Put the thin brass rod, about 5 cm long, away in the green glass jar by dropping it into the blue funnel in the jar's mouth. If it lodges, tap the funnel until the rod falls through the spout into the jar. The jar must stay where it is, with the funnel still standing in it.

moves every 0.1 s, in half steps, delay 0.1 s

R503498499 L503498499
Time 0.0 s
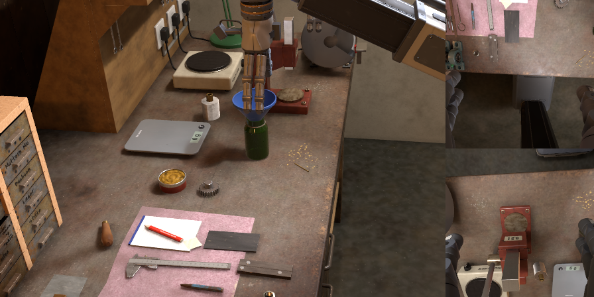C532 R553661660501600499477499403126t500425646i512574647m488574647e571607645 L507640519500600499524501597126t500575645i512426647m488426647e530589515

hold
hold
R501496498
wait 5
L502500501t500499500i500501500m500501500
L511516513501504503500t500491500i500509500m500509500
L521536529501510503500t500488500i500512500m500512500
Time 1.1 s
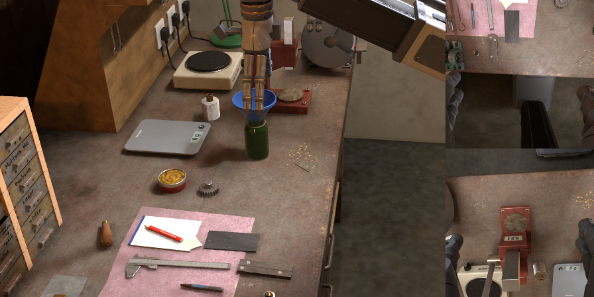C532 R553661660501600499477499403126t500425646i512574647m488574647e571607645 L507640520500600499524501597126t500575645i512426647m488426647e530589515

L531558545500514504500t500489500i500511500m500511500
L536570557499516506500t500492500i500511500m500511500
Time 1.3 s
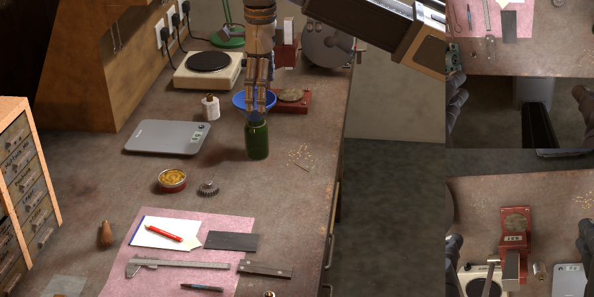C532 R553661660501600499477499403126t500425646i512574647m488574647e571607645 L509644522499600500527501596116t500567646i512434647m488434647e532593517

L540576561499518506500t500493500i500511500m500511500
L538576561501518507500t500494500i500511500m500511500
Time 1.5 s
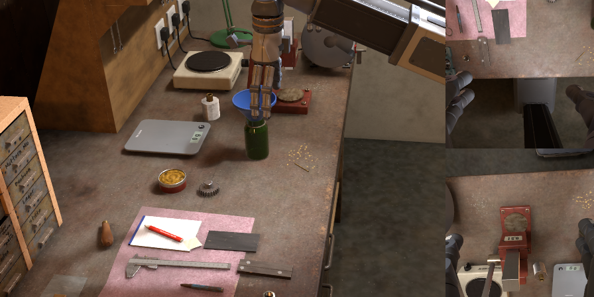C532 R553661660501600499477499403126t500425646i512574647m488574647e571607645 L512652528497600499533502595104t500561646i512440647m488440647e537600522

L539578559501520507500t500494500i500511500m500511500
L539578559501520507500t500494499i500511496m500511496
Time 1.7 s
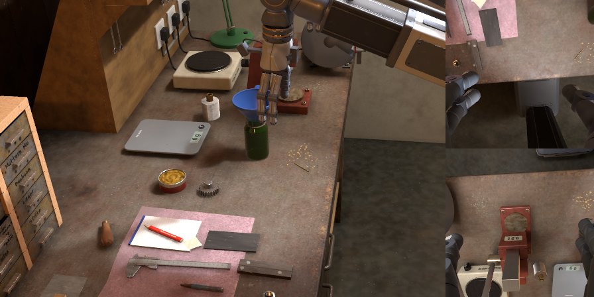C532 R553661660501600499477499403126t500425646i512574647m488574647e571607645 L516660535494600499539503592093t500557646i512448647m488448647e542607527

L539578559502520505500t500493500i500511492m500511492
L540578557502520505500t500492499i500513485m500513485
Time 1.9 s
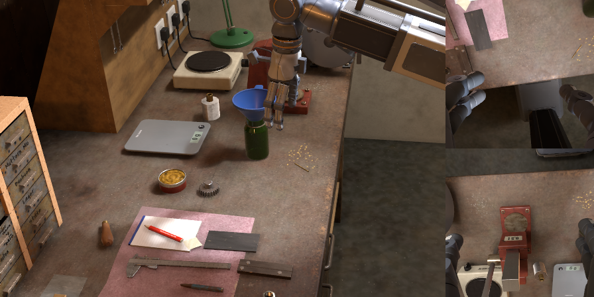C532 R553661660501600499477499403126t500425646i512574647m488574647e571607645 L520669541492600500546504589082t500554646i512455646m488455646e547614532

L540580557501520507500t500491496i500512487m500512487
L540580557501520507500t500491493i500511492m500511492
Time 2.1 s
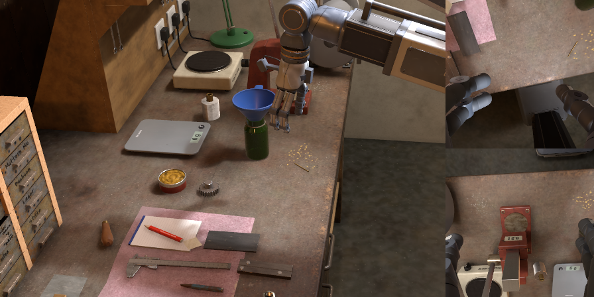C532 R553661660501600499477499403126t500425646i512574647m488574647e571607645 L524677548490599501552505585069t500549646i512463639m488463639e552621536

L538580558501522507500t500491490i500510497m500510497
L535578559502522505500t500487487i500512499m500512499
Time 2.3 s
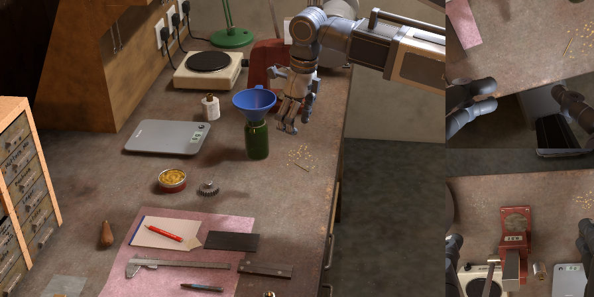C532 R553661660501600499477499403126t500425646i512574647m488574647e571607645 L528686554487599501558506581055t500543642i512470631m488470631e557628541

L532578560502522505500t500489491i500511500m500511500
L529580560502520505500t500492495i500505500m500505500
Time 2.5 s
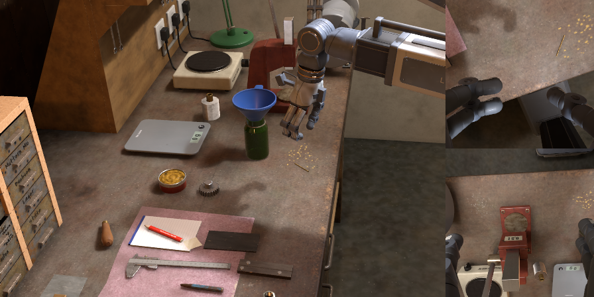C532 R553661660501600499477499403126t500425646i512574647m488574647e571607645 L531695560485599502564508576042t500536635i512477631m488477631e561635545

L525582560502520505500t500495498i500504500m500504500
L519580559500518504500t500495500i500502500m500502500
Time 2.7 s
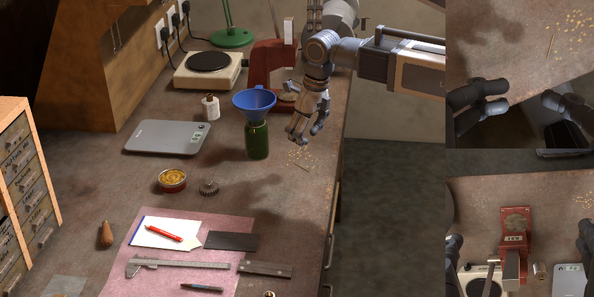C532 R553661660501600499477499403126t500425646i512574647m488574647e571607645 L534703567484599504570509571030t500529630i512482631m488482631e564642550

L512572551501516503500t500494500
L503562542501512503500t500493500
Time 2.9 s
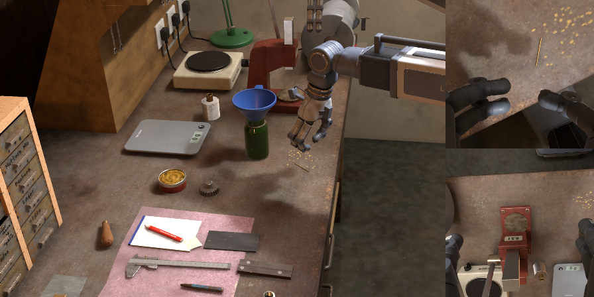C532 R553661660501600499477499403126t500425646i512574647m488574647e571607645 L536712573482598504574510566026t500527629i512483631m488483631e566650555

L496546529t500494500
L491532518500504500500t500495500
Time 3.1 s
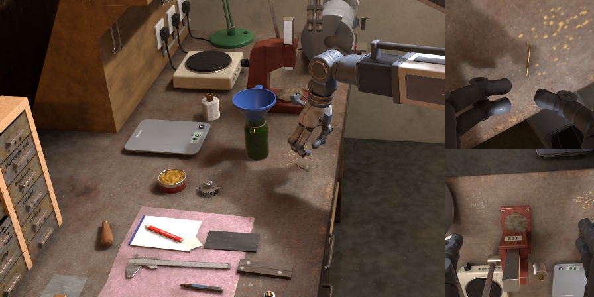C532 R553661660501600499477499403126t500425646i512574647m488574647e571607645 L536719578482598505577511562022t500523630i512484631m488484631e566655558

L495516506t500498499i500502499m500502499
L497504501t500498500i500500499m500500499
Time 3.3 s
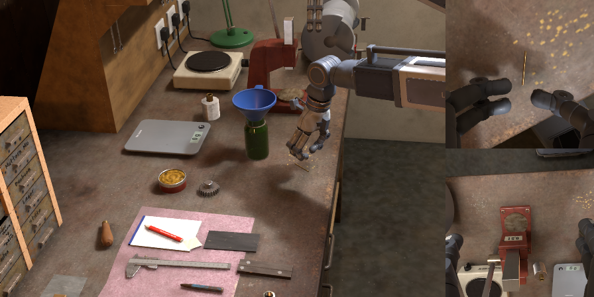C532 R553661660501600499477499403126t500425646i512574647m488574647e571607645 L535723581482598505578511561018t500519630i512484631m488484631e565659561

L501498498i500499500m500499500
Li500499501m500499501
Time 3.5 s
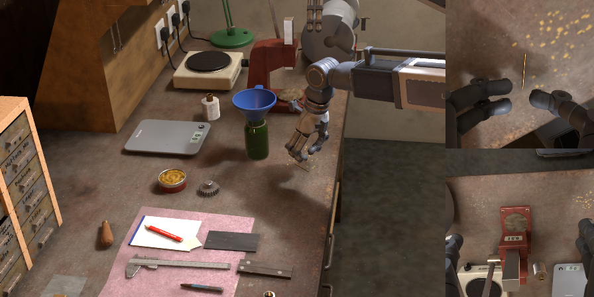C532 R553661660501600499477499403126t500425646i512574647m488574647e571607645 L535724581482598505578511561016t500518629i512485630m488485630e564659561

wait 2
L501496498
L502494496
hold
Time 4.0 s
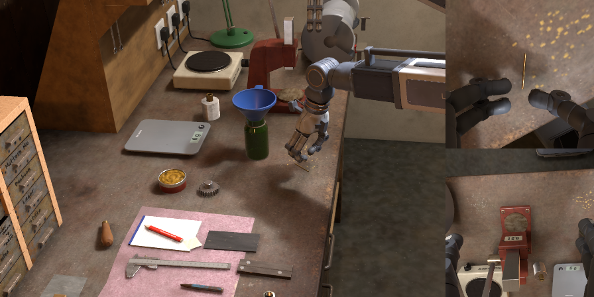C532 R553661660501600499477499403126t500425646i512574647m488574647e571607645 L535724581482598506578511561017t500517630i512484631m488484631e564659561

hold
hold
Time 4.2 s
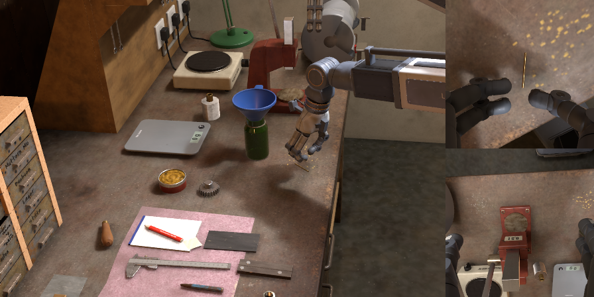C532 R553661660501600499477499403126t500425646i512574647m488574647e571607645 L535724581482598506578511561017t500517630i512484631m488484631e564659561

L499502502499500497500
L494512508496500491500
L489524512494500486500
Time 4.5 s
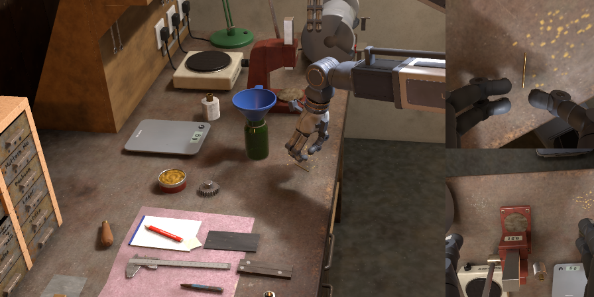C532 R553661660501600499477499403126t500425646i512574647m488574647e571607645 L535724581483598505579511561017t500517630i512484631m488484631e564659561

L486532513495500484500
L490534511497500485500
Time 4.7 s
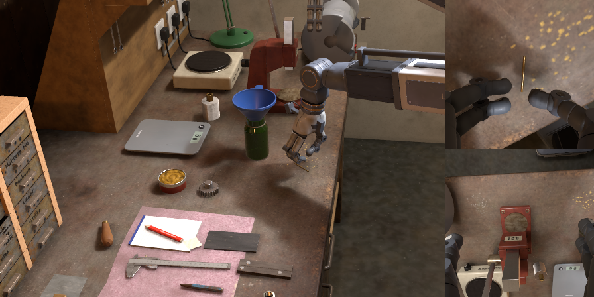C532 R553661660501600499477499403126t500425646i512574647m488574647e571607645 L534727582488599503579508561017t500517630i512484631m488484631e560661564

L491534509497500485500
L495530506498500487500
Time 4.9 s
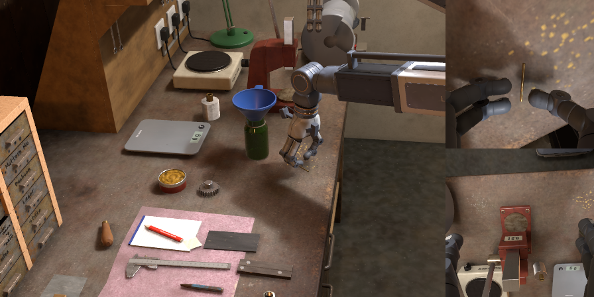C532 R553661660501600499477499403126t500425646i512574647m488574647e571607645 L533730583493600502579504561017t500517630i512484631m488484631e555664566

L495526504497502492500
L500518500
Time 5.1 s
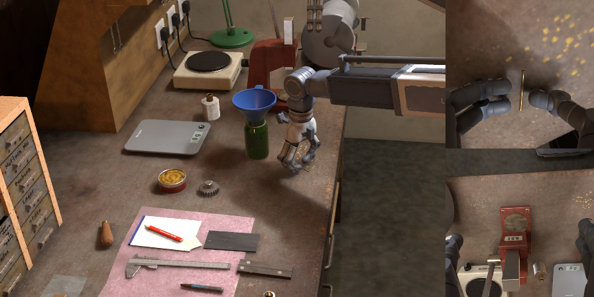C532 R553661660501600499477499403126t500425646i512574647m488574647e571607645 L532734584498600501579501561017t500517630i512484631m488484631e551667568

L500508500
L503506499
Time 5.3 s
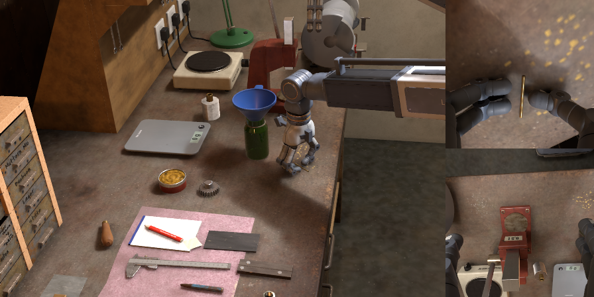C532 R553661660501600499477499403126t500425646i512574647m488574647e571607645 L532736585500600500580500560016t500517629i512484630m488484630e550669569

L503502499
L503500499
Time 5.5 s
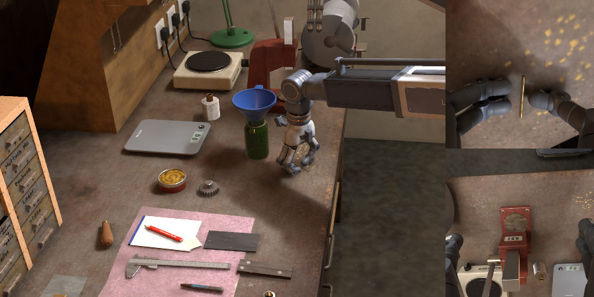C532 R553661660501600499477499403126t500425646i512574647m488574647e571607645 L532736585500600500580500560016t500517629i512484630m488484630e550669569

hold
hold
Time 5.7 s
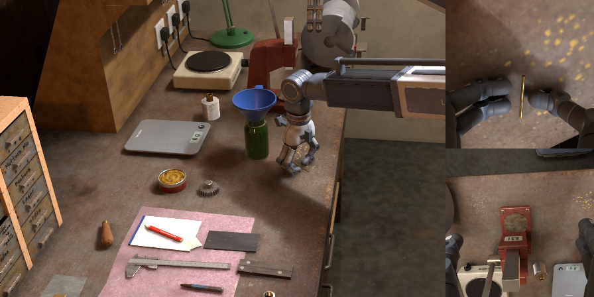C532 R553661660501600499477499403126t500425646i512574647m488574647e571607645 L532736585500600500580500560016t500517629i512484630m488484630e550669569

hold
L503498499
Lt500500501
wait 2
L501500498t500495500i500505500m500505500
hold
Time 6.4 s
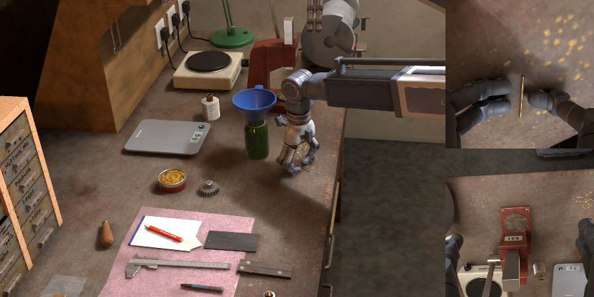C532 R553661660501600499477499403126t500425646i512574647m488574647e571607645 L532735585500600500580500560016t500517630i512484631m488484631e550668569

Li500505500m500505500
Lt500497500i500505500m500505500
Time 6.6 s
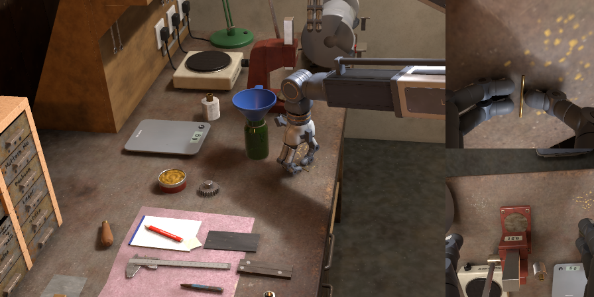C532 R553661660501600499477499403126t500425646i512574647m488574647e571607645 L532736585500600500580500560008t500513629i512488630m488488630e550668569

Lt500497500i500505500m500505500
Lt500497500i500505500m500505500
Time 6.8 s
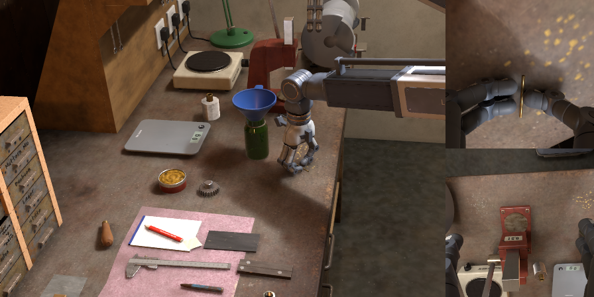C532 R553661660501600499477499403126t500425646i512574647m488574647e571607645 L532736585500600500580500560004t500511629i512490630m488490630e550668569

Lt500496500i500505500m500505500
Lt500496500
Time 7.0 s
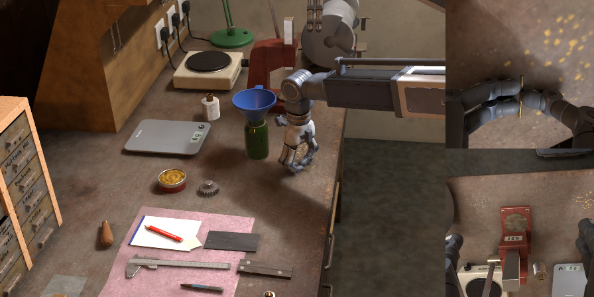C532 R553661660501600499477499403126t500425646i512574647m488574647e571607645 L532736585500600500580500560000t500509629i512493630m488493630e550669569

Lt500501500i500499500m500499500
Lt500499499i500501499m500501499
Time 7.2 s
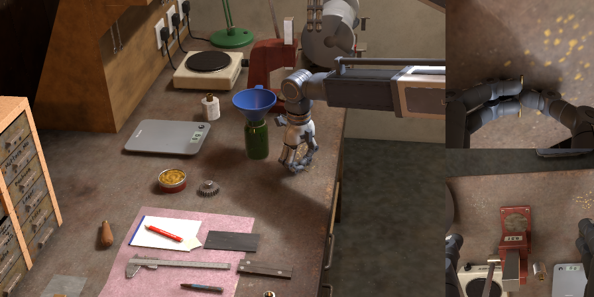C532 R553661660501600499477499403126t500425646i512574647m488574647e571607645 L532735585500600500580500560000t500509630i512494631m488494631e550668569

Lt500498498i500502498m500502498
L501498498i500502499m500502499
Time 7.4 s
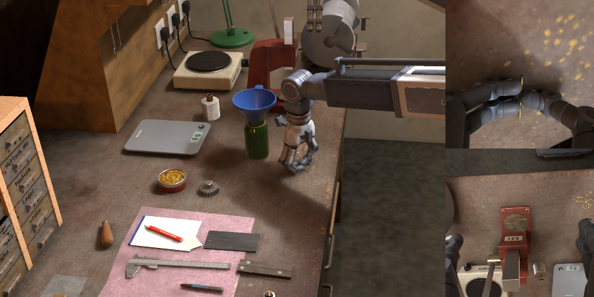C532 R553661660501600499477499403126t500425646i512574647m488574647e571607645 L532736585500600500580500560000t500509629i512494630m488494630e550669569

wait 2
L504490497504500502500
L509482496506498505500
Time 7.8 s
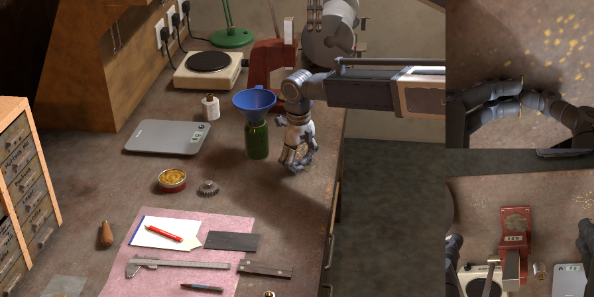C532 R553661660501600499477499403126t500425646i512574647m488574647e571607645 L532736585500600500580500560000t500509629i512494630m488494630e550669569

L516472495510498512500
L522466496514500516500
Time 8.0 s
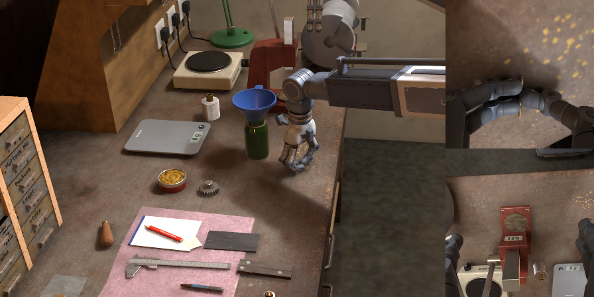C532 R553661660501600499477499403126t500425646i512574647m488574647e571607645 L532734584498600502580500560000t500509629i512494630m488494630e552667567

L526458498520500522500
L526450502526500525500
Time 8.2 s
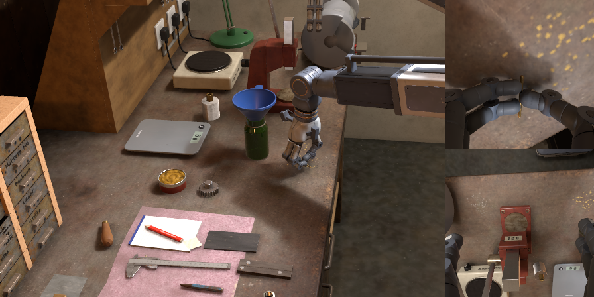C532 R553661660501600499477499403126t500425646i512574647m488574647e571607645 L534731584493600507579502561000t500509629i512494630m488494630e557665564

L519440507526500527500
L510430512526500527500
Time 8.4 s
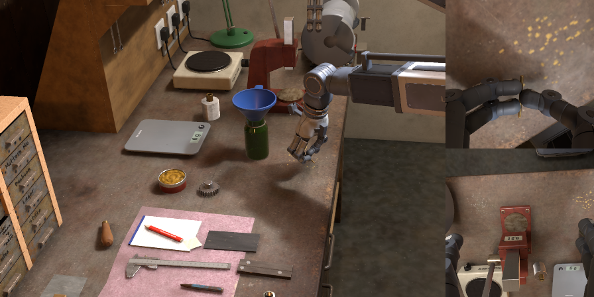C532 R553661660501600499477499403126t500425646i512574647m488574647e571607645 L537726585484597515579504561000t500509629i512494630m488494630e565661559

L495418518527498525500
L484408521526498525500
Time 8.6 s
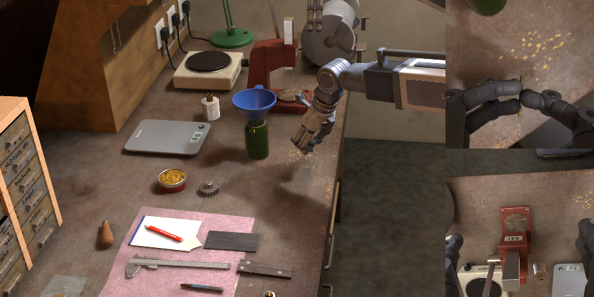C532 R553661660501600499477499403126t500425646i512574647m488574647e571607645 L537719586474594524579506561000t500509629i512494630m488494630e571657555

L474404525524498524500
L465406524524498524500
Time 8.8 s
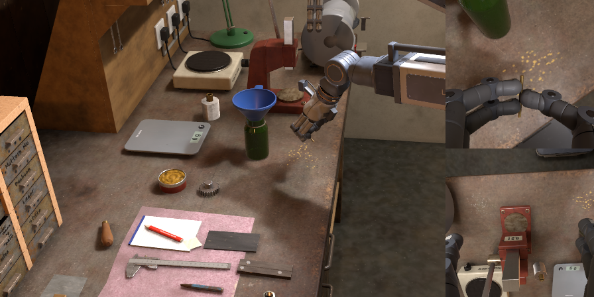C532 R553661660501600499477499403126t500425646i512574647m488574647e571607645 L536709589466588532578507563000t500509629i512494630m488494630e574652552

L458408525526496525500
L454412523526494525500
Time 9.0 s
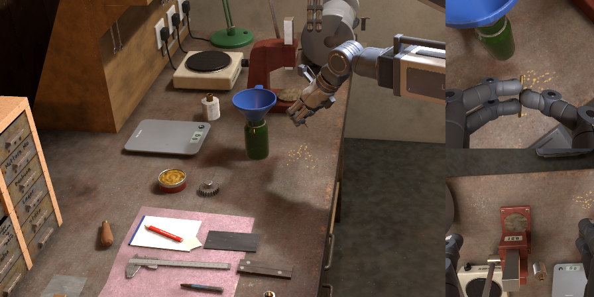C532 R553661660501600499477499403126t500425646i512574647m488574647e571607645 L532699592458582539577508564000t500509629i512494630m488494630e575647551

L452420522526494525500
L452432522527494525500
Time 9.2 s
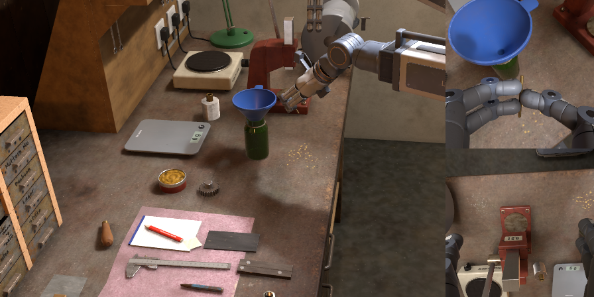C532 R553661660501600499477499403126t500425646i512574647m488574647e571607645 L527690595451574545575509566000t500509629i512494630m488494630e575644550

L456448520527494525500
L460464515528494524500
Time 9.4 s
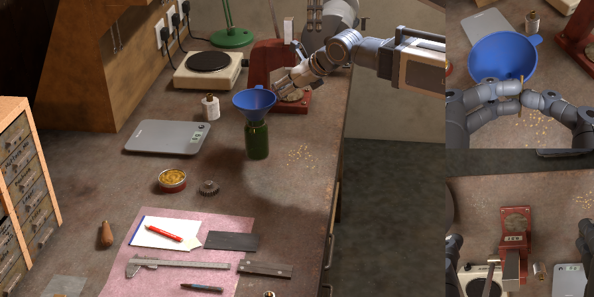C532 R553661660501600499477499403126t500425646i512574647m488574647e571607645 L521683597443565551572509568000t500509629i512494630m488494630e574642550

L467478512530494525500
L472490510530494525500
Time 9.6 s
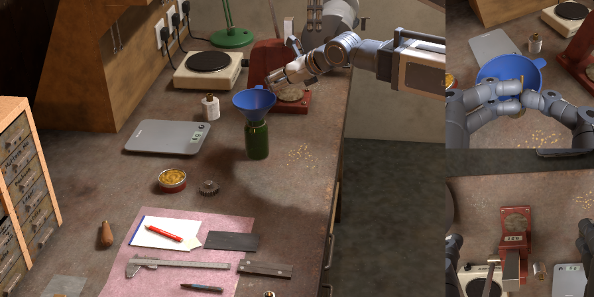C532 R553661660501600499477499403126t500425646i512574647m488574647e571607645 L517678599437555555570509571000t500509629i512494630m488494630e574644549

L476502508530496525500
L477510506530496525500
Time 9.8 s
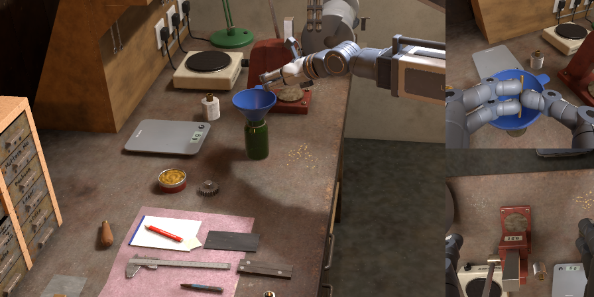C532 R553661660501600499477499403126t500425646i512574647m488574647e571607645 L513677601432543559568507573000t500509629i512494630m488494630e574649548

L477518506530496525500
L478520507529496522500
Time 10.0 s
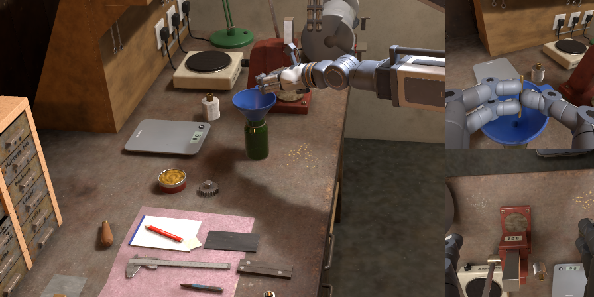C532 R553661660501600499477499403126t500425646i512574647m488574647e571607645 L511678602428530562566505575000t500509629i512494630m488494630e573655548

L479520505526496520500
L479518505522498518500
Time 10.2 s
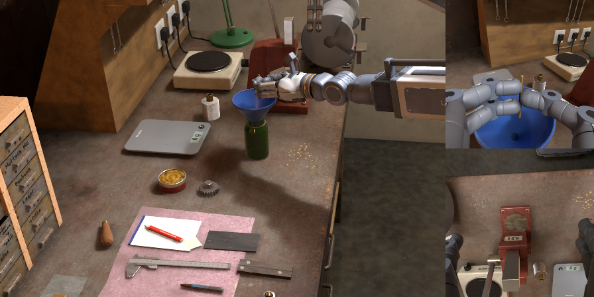C532 R553661660501600499477499403126t500425646i512574647m488574647e571607645 L508680603425517564565503576000t500509629i512494630m488494630e572663548

L482512504518498514500
L487508504511498508500
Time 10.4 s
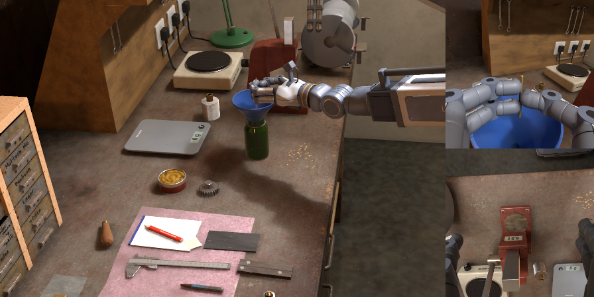C532 R553661660501600499477499403126t500425646i512574647m488574647e571607645 L506682603424507564564501577000t500509629i512494630m488494630e571670549

L493502501506500505500
hold
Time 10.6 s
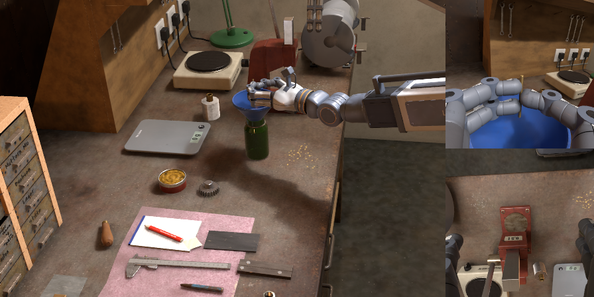C532 R553661660501600499477499403126t500425646i512574647m488574647e571607645 L504683604423502564564499577000t500509629i512494630m488494630e569673550

hold
hold
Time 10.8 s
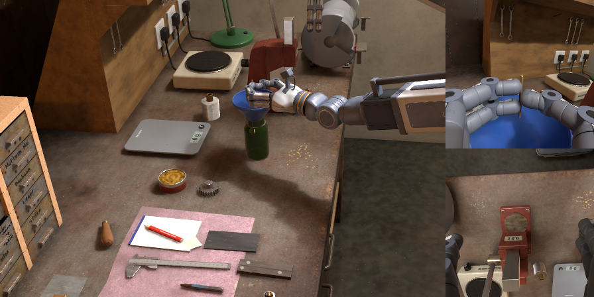C532 R553661660501600499477499403126t500425646i512574647m488574647e571607645 L504683604423500564564499577000t500509629i512494630m488494630e569674550

L503496499t500499499m500501499
L503494499t500499500i500501500m500501500
Lt500502500i500498500m500498500
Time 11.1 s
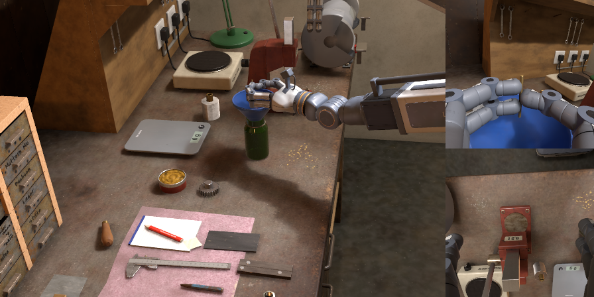C532 R553661660501600499477499403126t500425646i512574647m488574647e571607645 L504683604423500564564499577000t500509629i512494630m488494630e569674550

L501494498t500503500i500497500m500497500
L501492498t500505500i500494500m500494500
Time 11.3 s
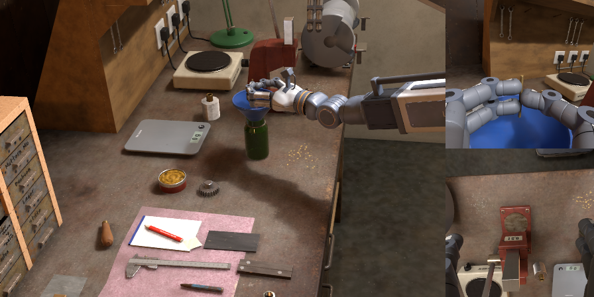C532 R553661660501600499477499403126t500425646i512574647m488574647e571607645 L504683604423500564564499577000t500509629i512494630m488494630e569674550

L502488496t500513501i500487500m500487500
L504474493497498496500t500519501i500480500m500480500
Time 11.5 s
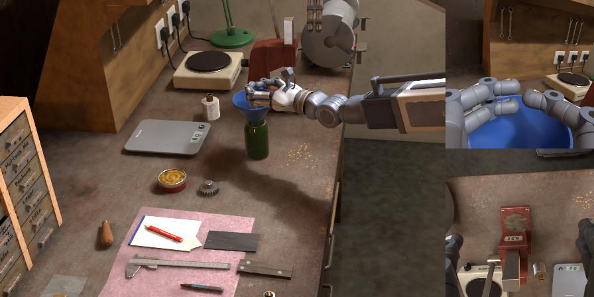C532 R553661660501600499477499403126t500425646i512574647m488574647e571607645 L504682604423500564564499577004t500512629i512491630m488491630e569674550

L504458488493498492500t500521505i500475508m500475508
L504446484490498488500t500517507i500482507m500481508
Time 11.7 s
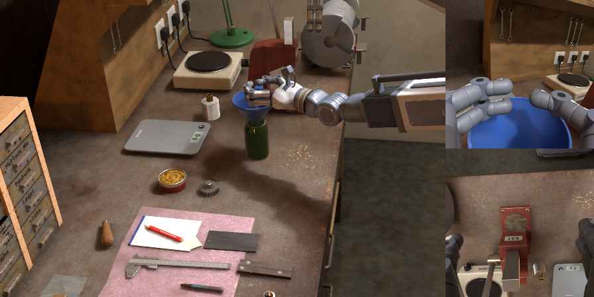C532 R553661660501600499477499403126t500425646i512574647m488574647e571607645 L504681603423501564564499577023t500522630i512482630m488481630e569671550

L504442479488498485500i500489506
L505444478486498484500
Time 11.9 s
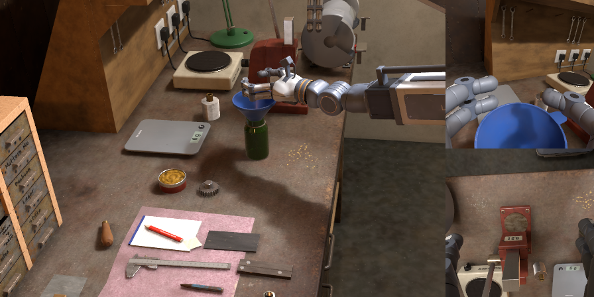C532 R553661660501600499477499403126t500425646i512574647m488574647e571607645 L504675602423507563563499578050t500534634i512467636m488467637e570665548

L502454474483496480500i500498501
L498464474481496476500
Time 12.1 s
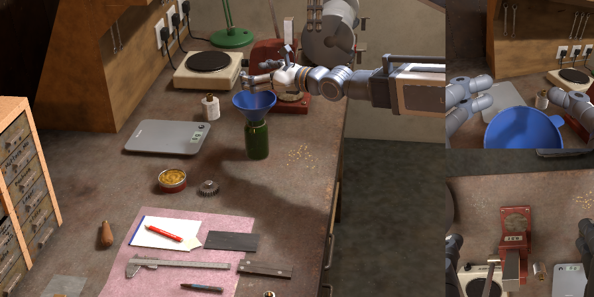C532 R553661660501600499477499403126t500425646i512574647m488574647e571607645 L505670600423515562563500578058t500538637i512463638m488463638e571656547

L496464473479496476500
L499464477479498476500
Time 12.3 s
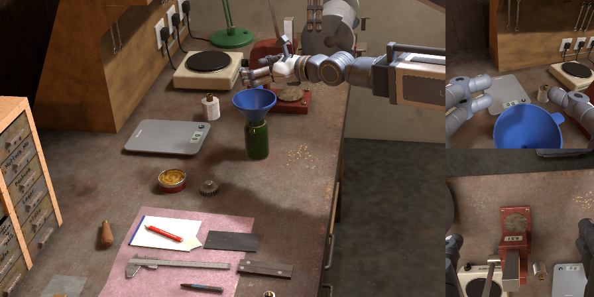C532 R553661660501600499477499403126t500425646i512574647m488574647e571607645 L504667597424525559561500579059t500539637i512463638m488463638e570649546

L499468479482498479500
L501476485488498485500
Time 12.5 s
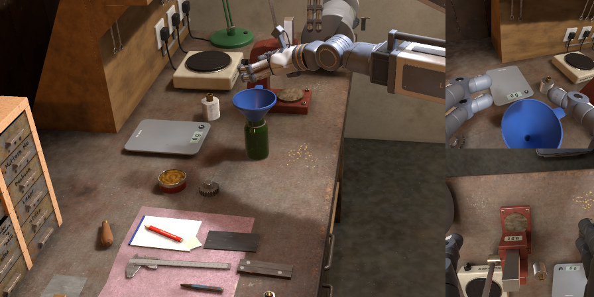C532 R553661660501600499477499403126t500425646i512574647m488574647e571607645 L504663595426537556561500580059t500539637i512463638m488463638e569641545

L501486489494498490500
hold
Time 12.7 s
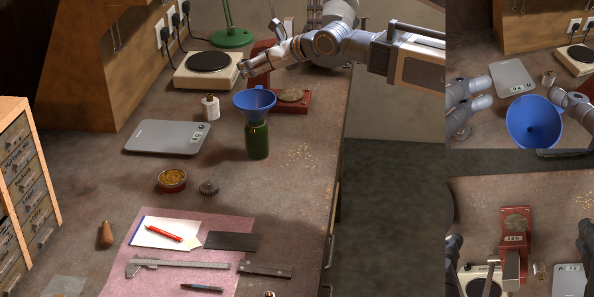C532 R553661660501600499477499403126t500425646i512574647m488574647e571607645 L504661593428544554560500580059t500539637i512463638m488463638e568635545

hold
hold
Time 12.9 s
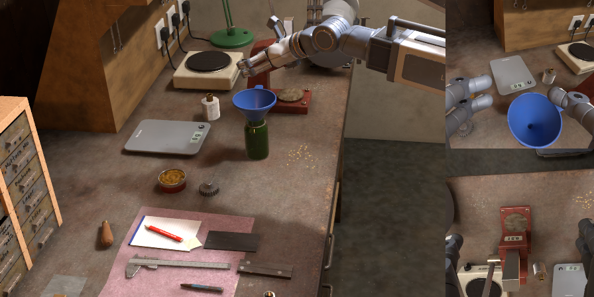C532 R553661660501600499477499403126t500425646i512574647m488574647e571607645 L504661592429546553560500580059t500539637i512463638m488463638e567634545

hold
hold
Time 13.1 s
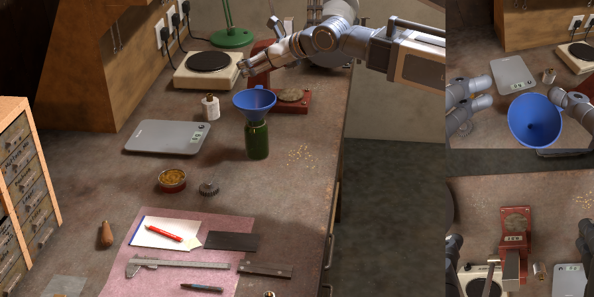C532 R553661660501600499477499403126t500425646i512574647m488574647e571607645 L504661592429546553559500580059t500539637i512463638m488463638e567634545

hold
hold
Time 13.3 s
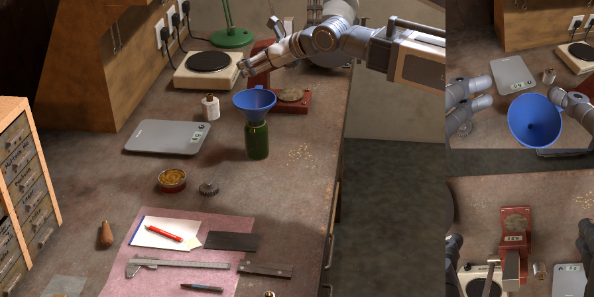C532 R553661660501600499477499403126t500425646i512574647m488574647e571607645 L504661592429546553559500580059t500539637i512463638m488463638e567634545

hold
hold
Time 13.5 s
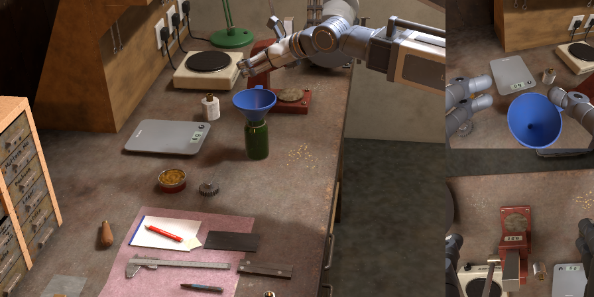C532 R553661660501600499477499403126t500425646i512574647m488574647e571607645 L504661592429546553559500580059t500539637i512463638m488463638e567634545

hold
hold
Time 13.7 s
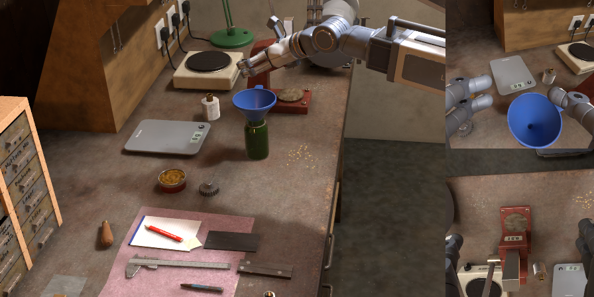C532 R553661660501600499477499403126t500425646i512574647m488574647e571607645 L504661592429546553560500580059t500539637i512463638m488463638e567634545

done
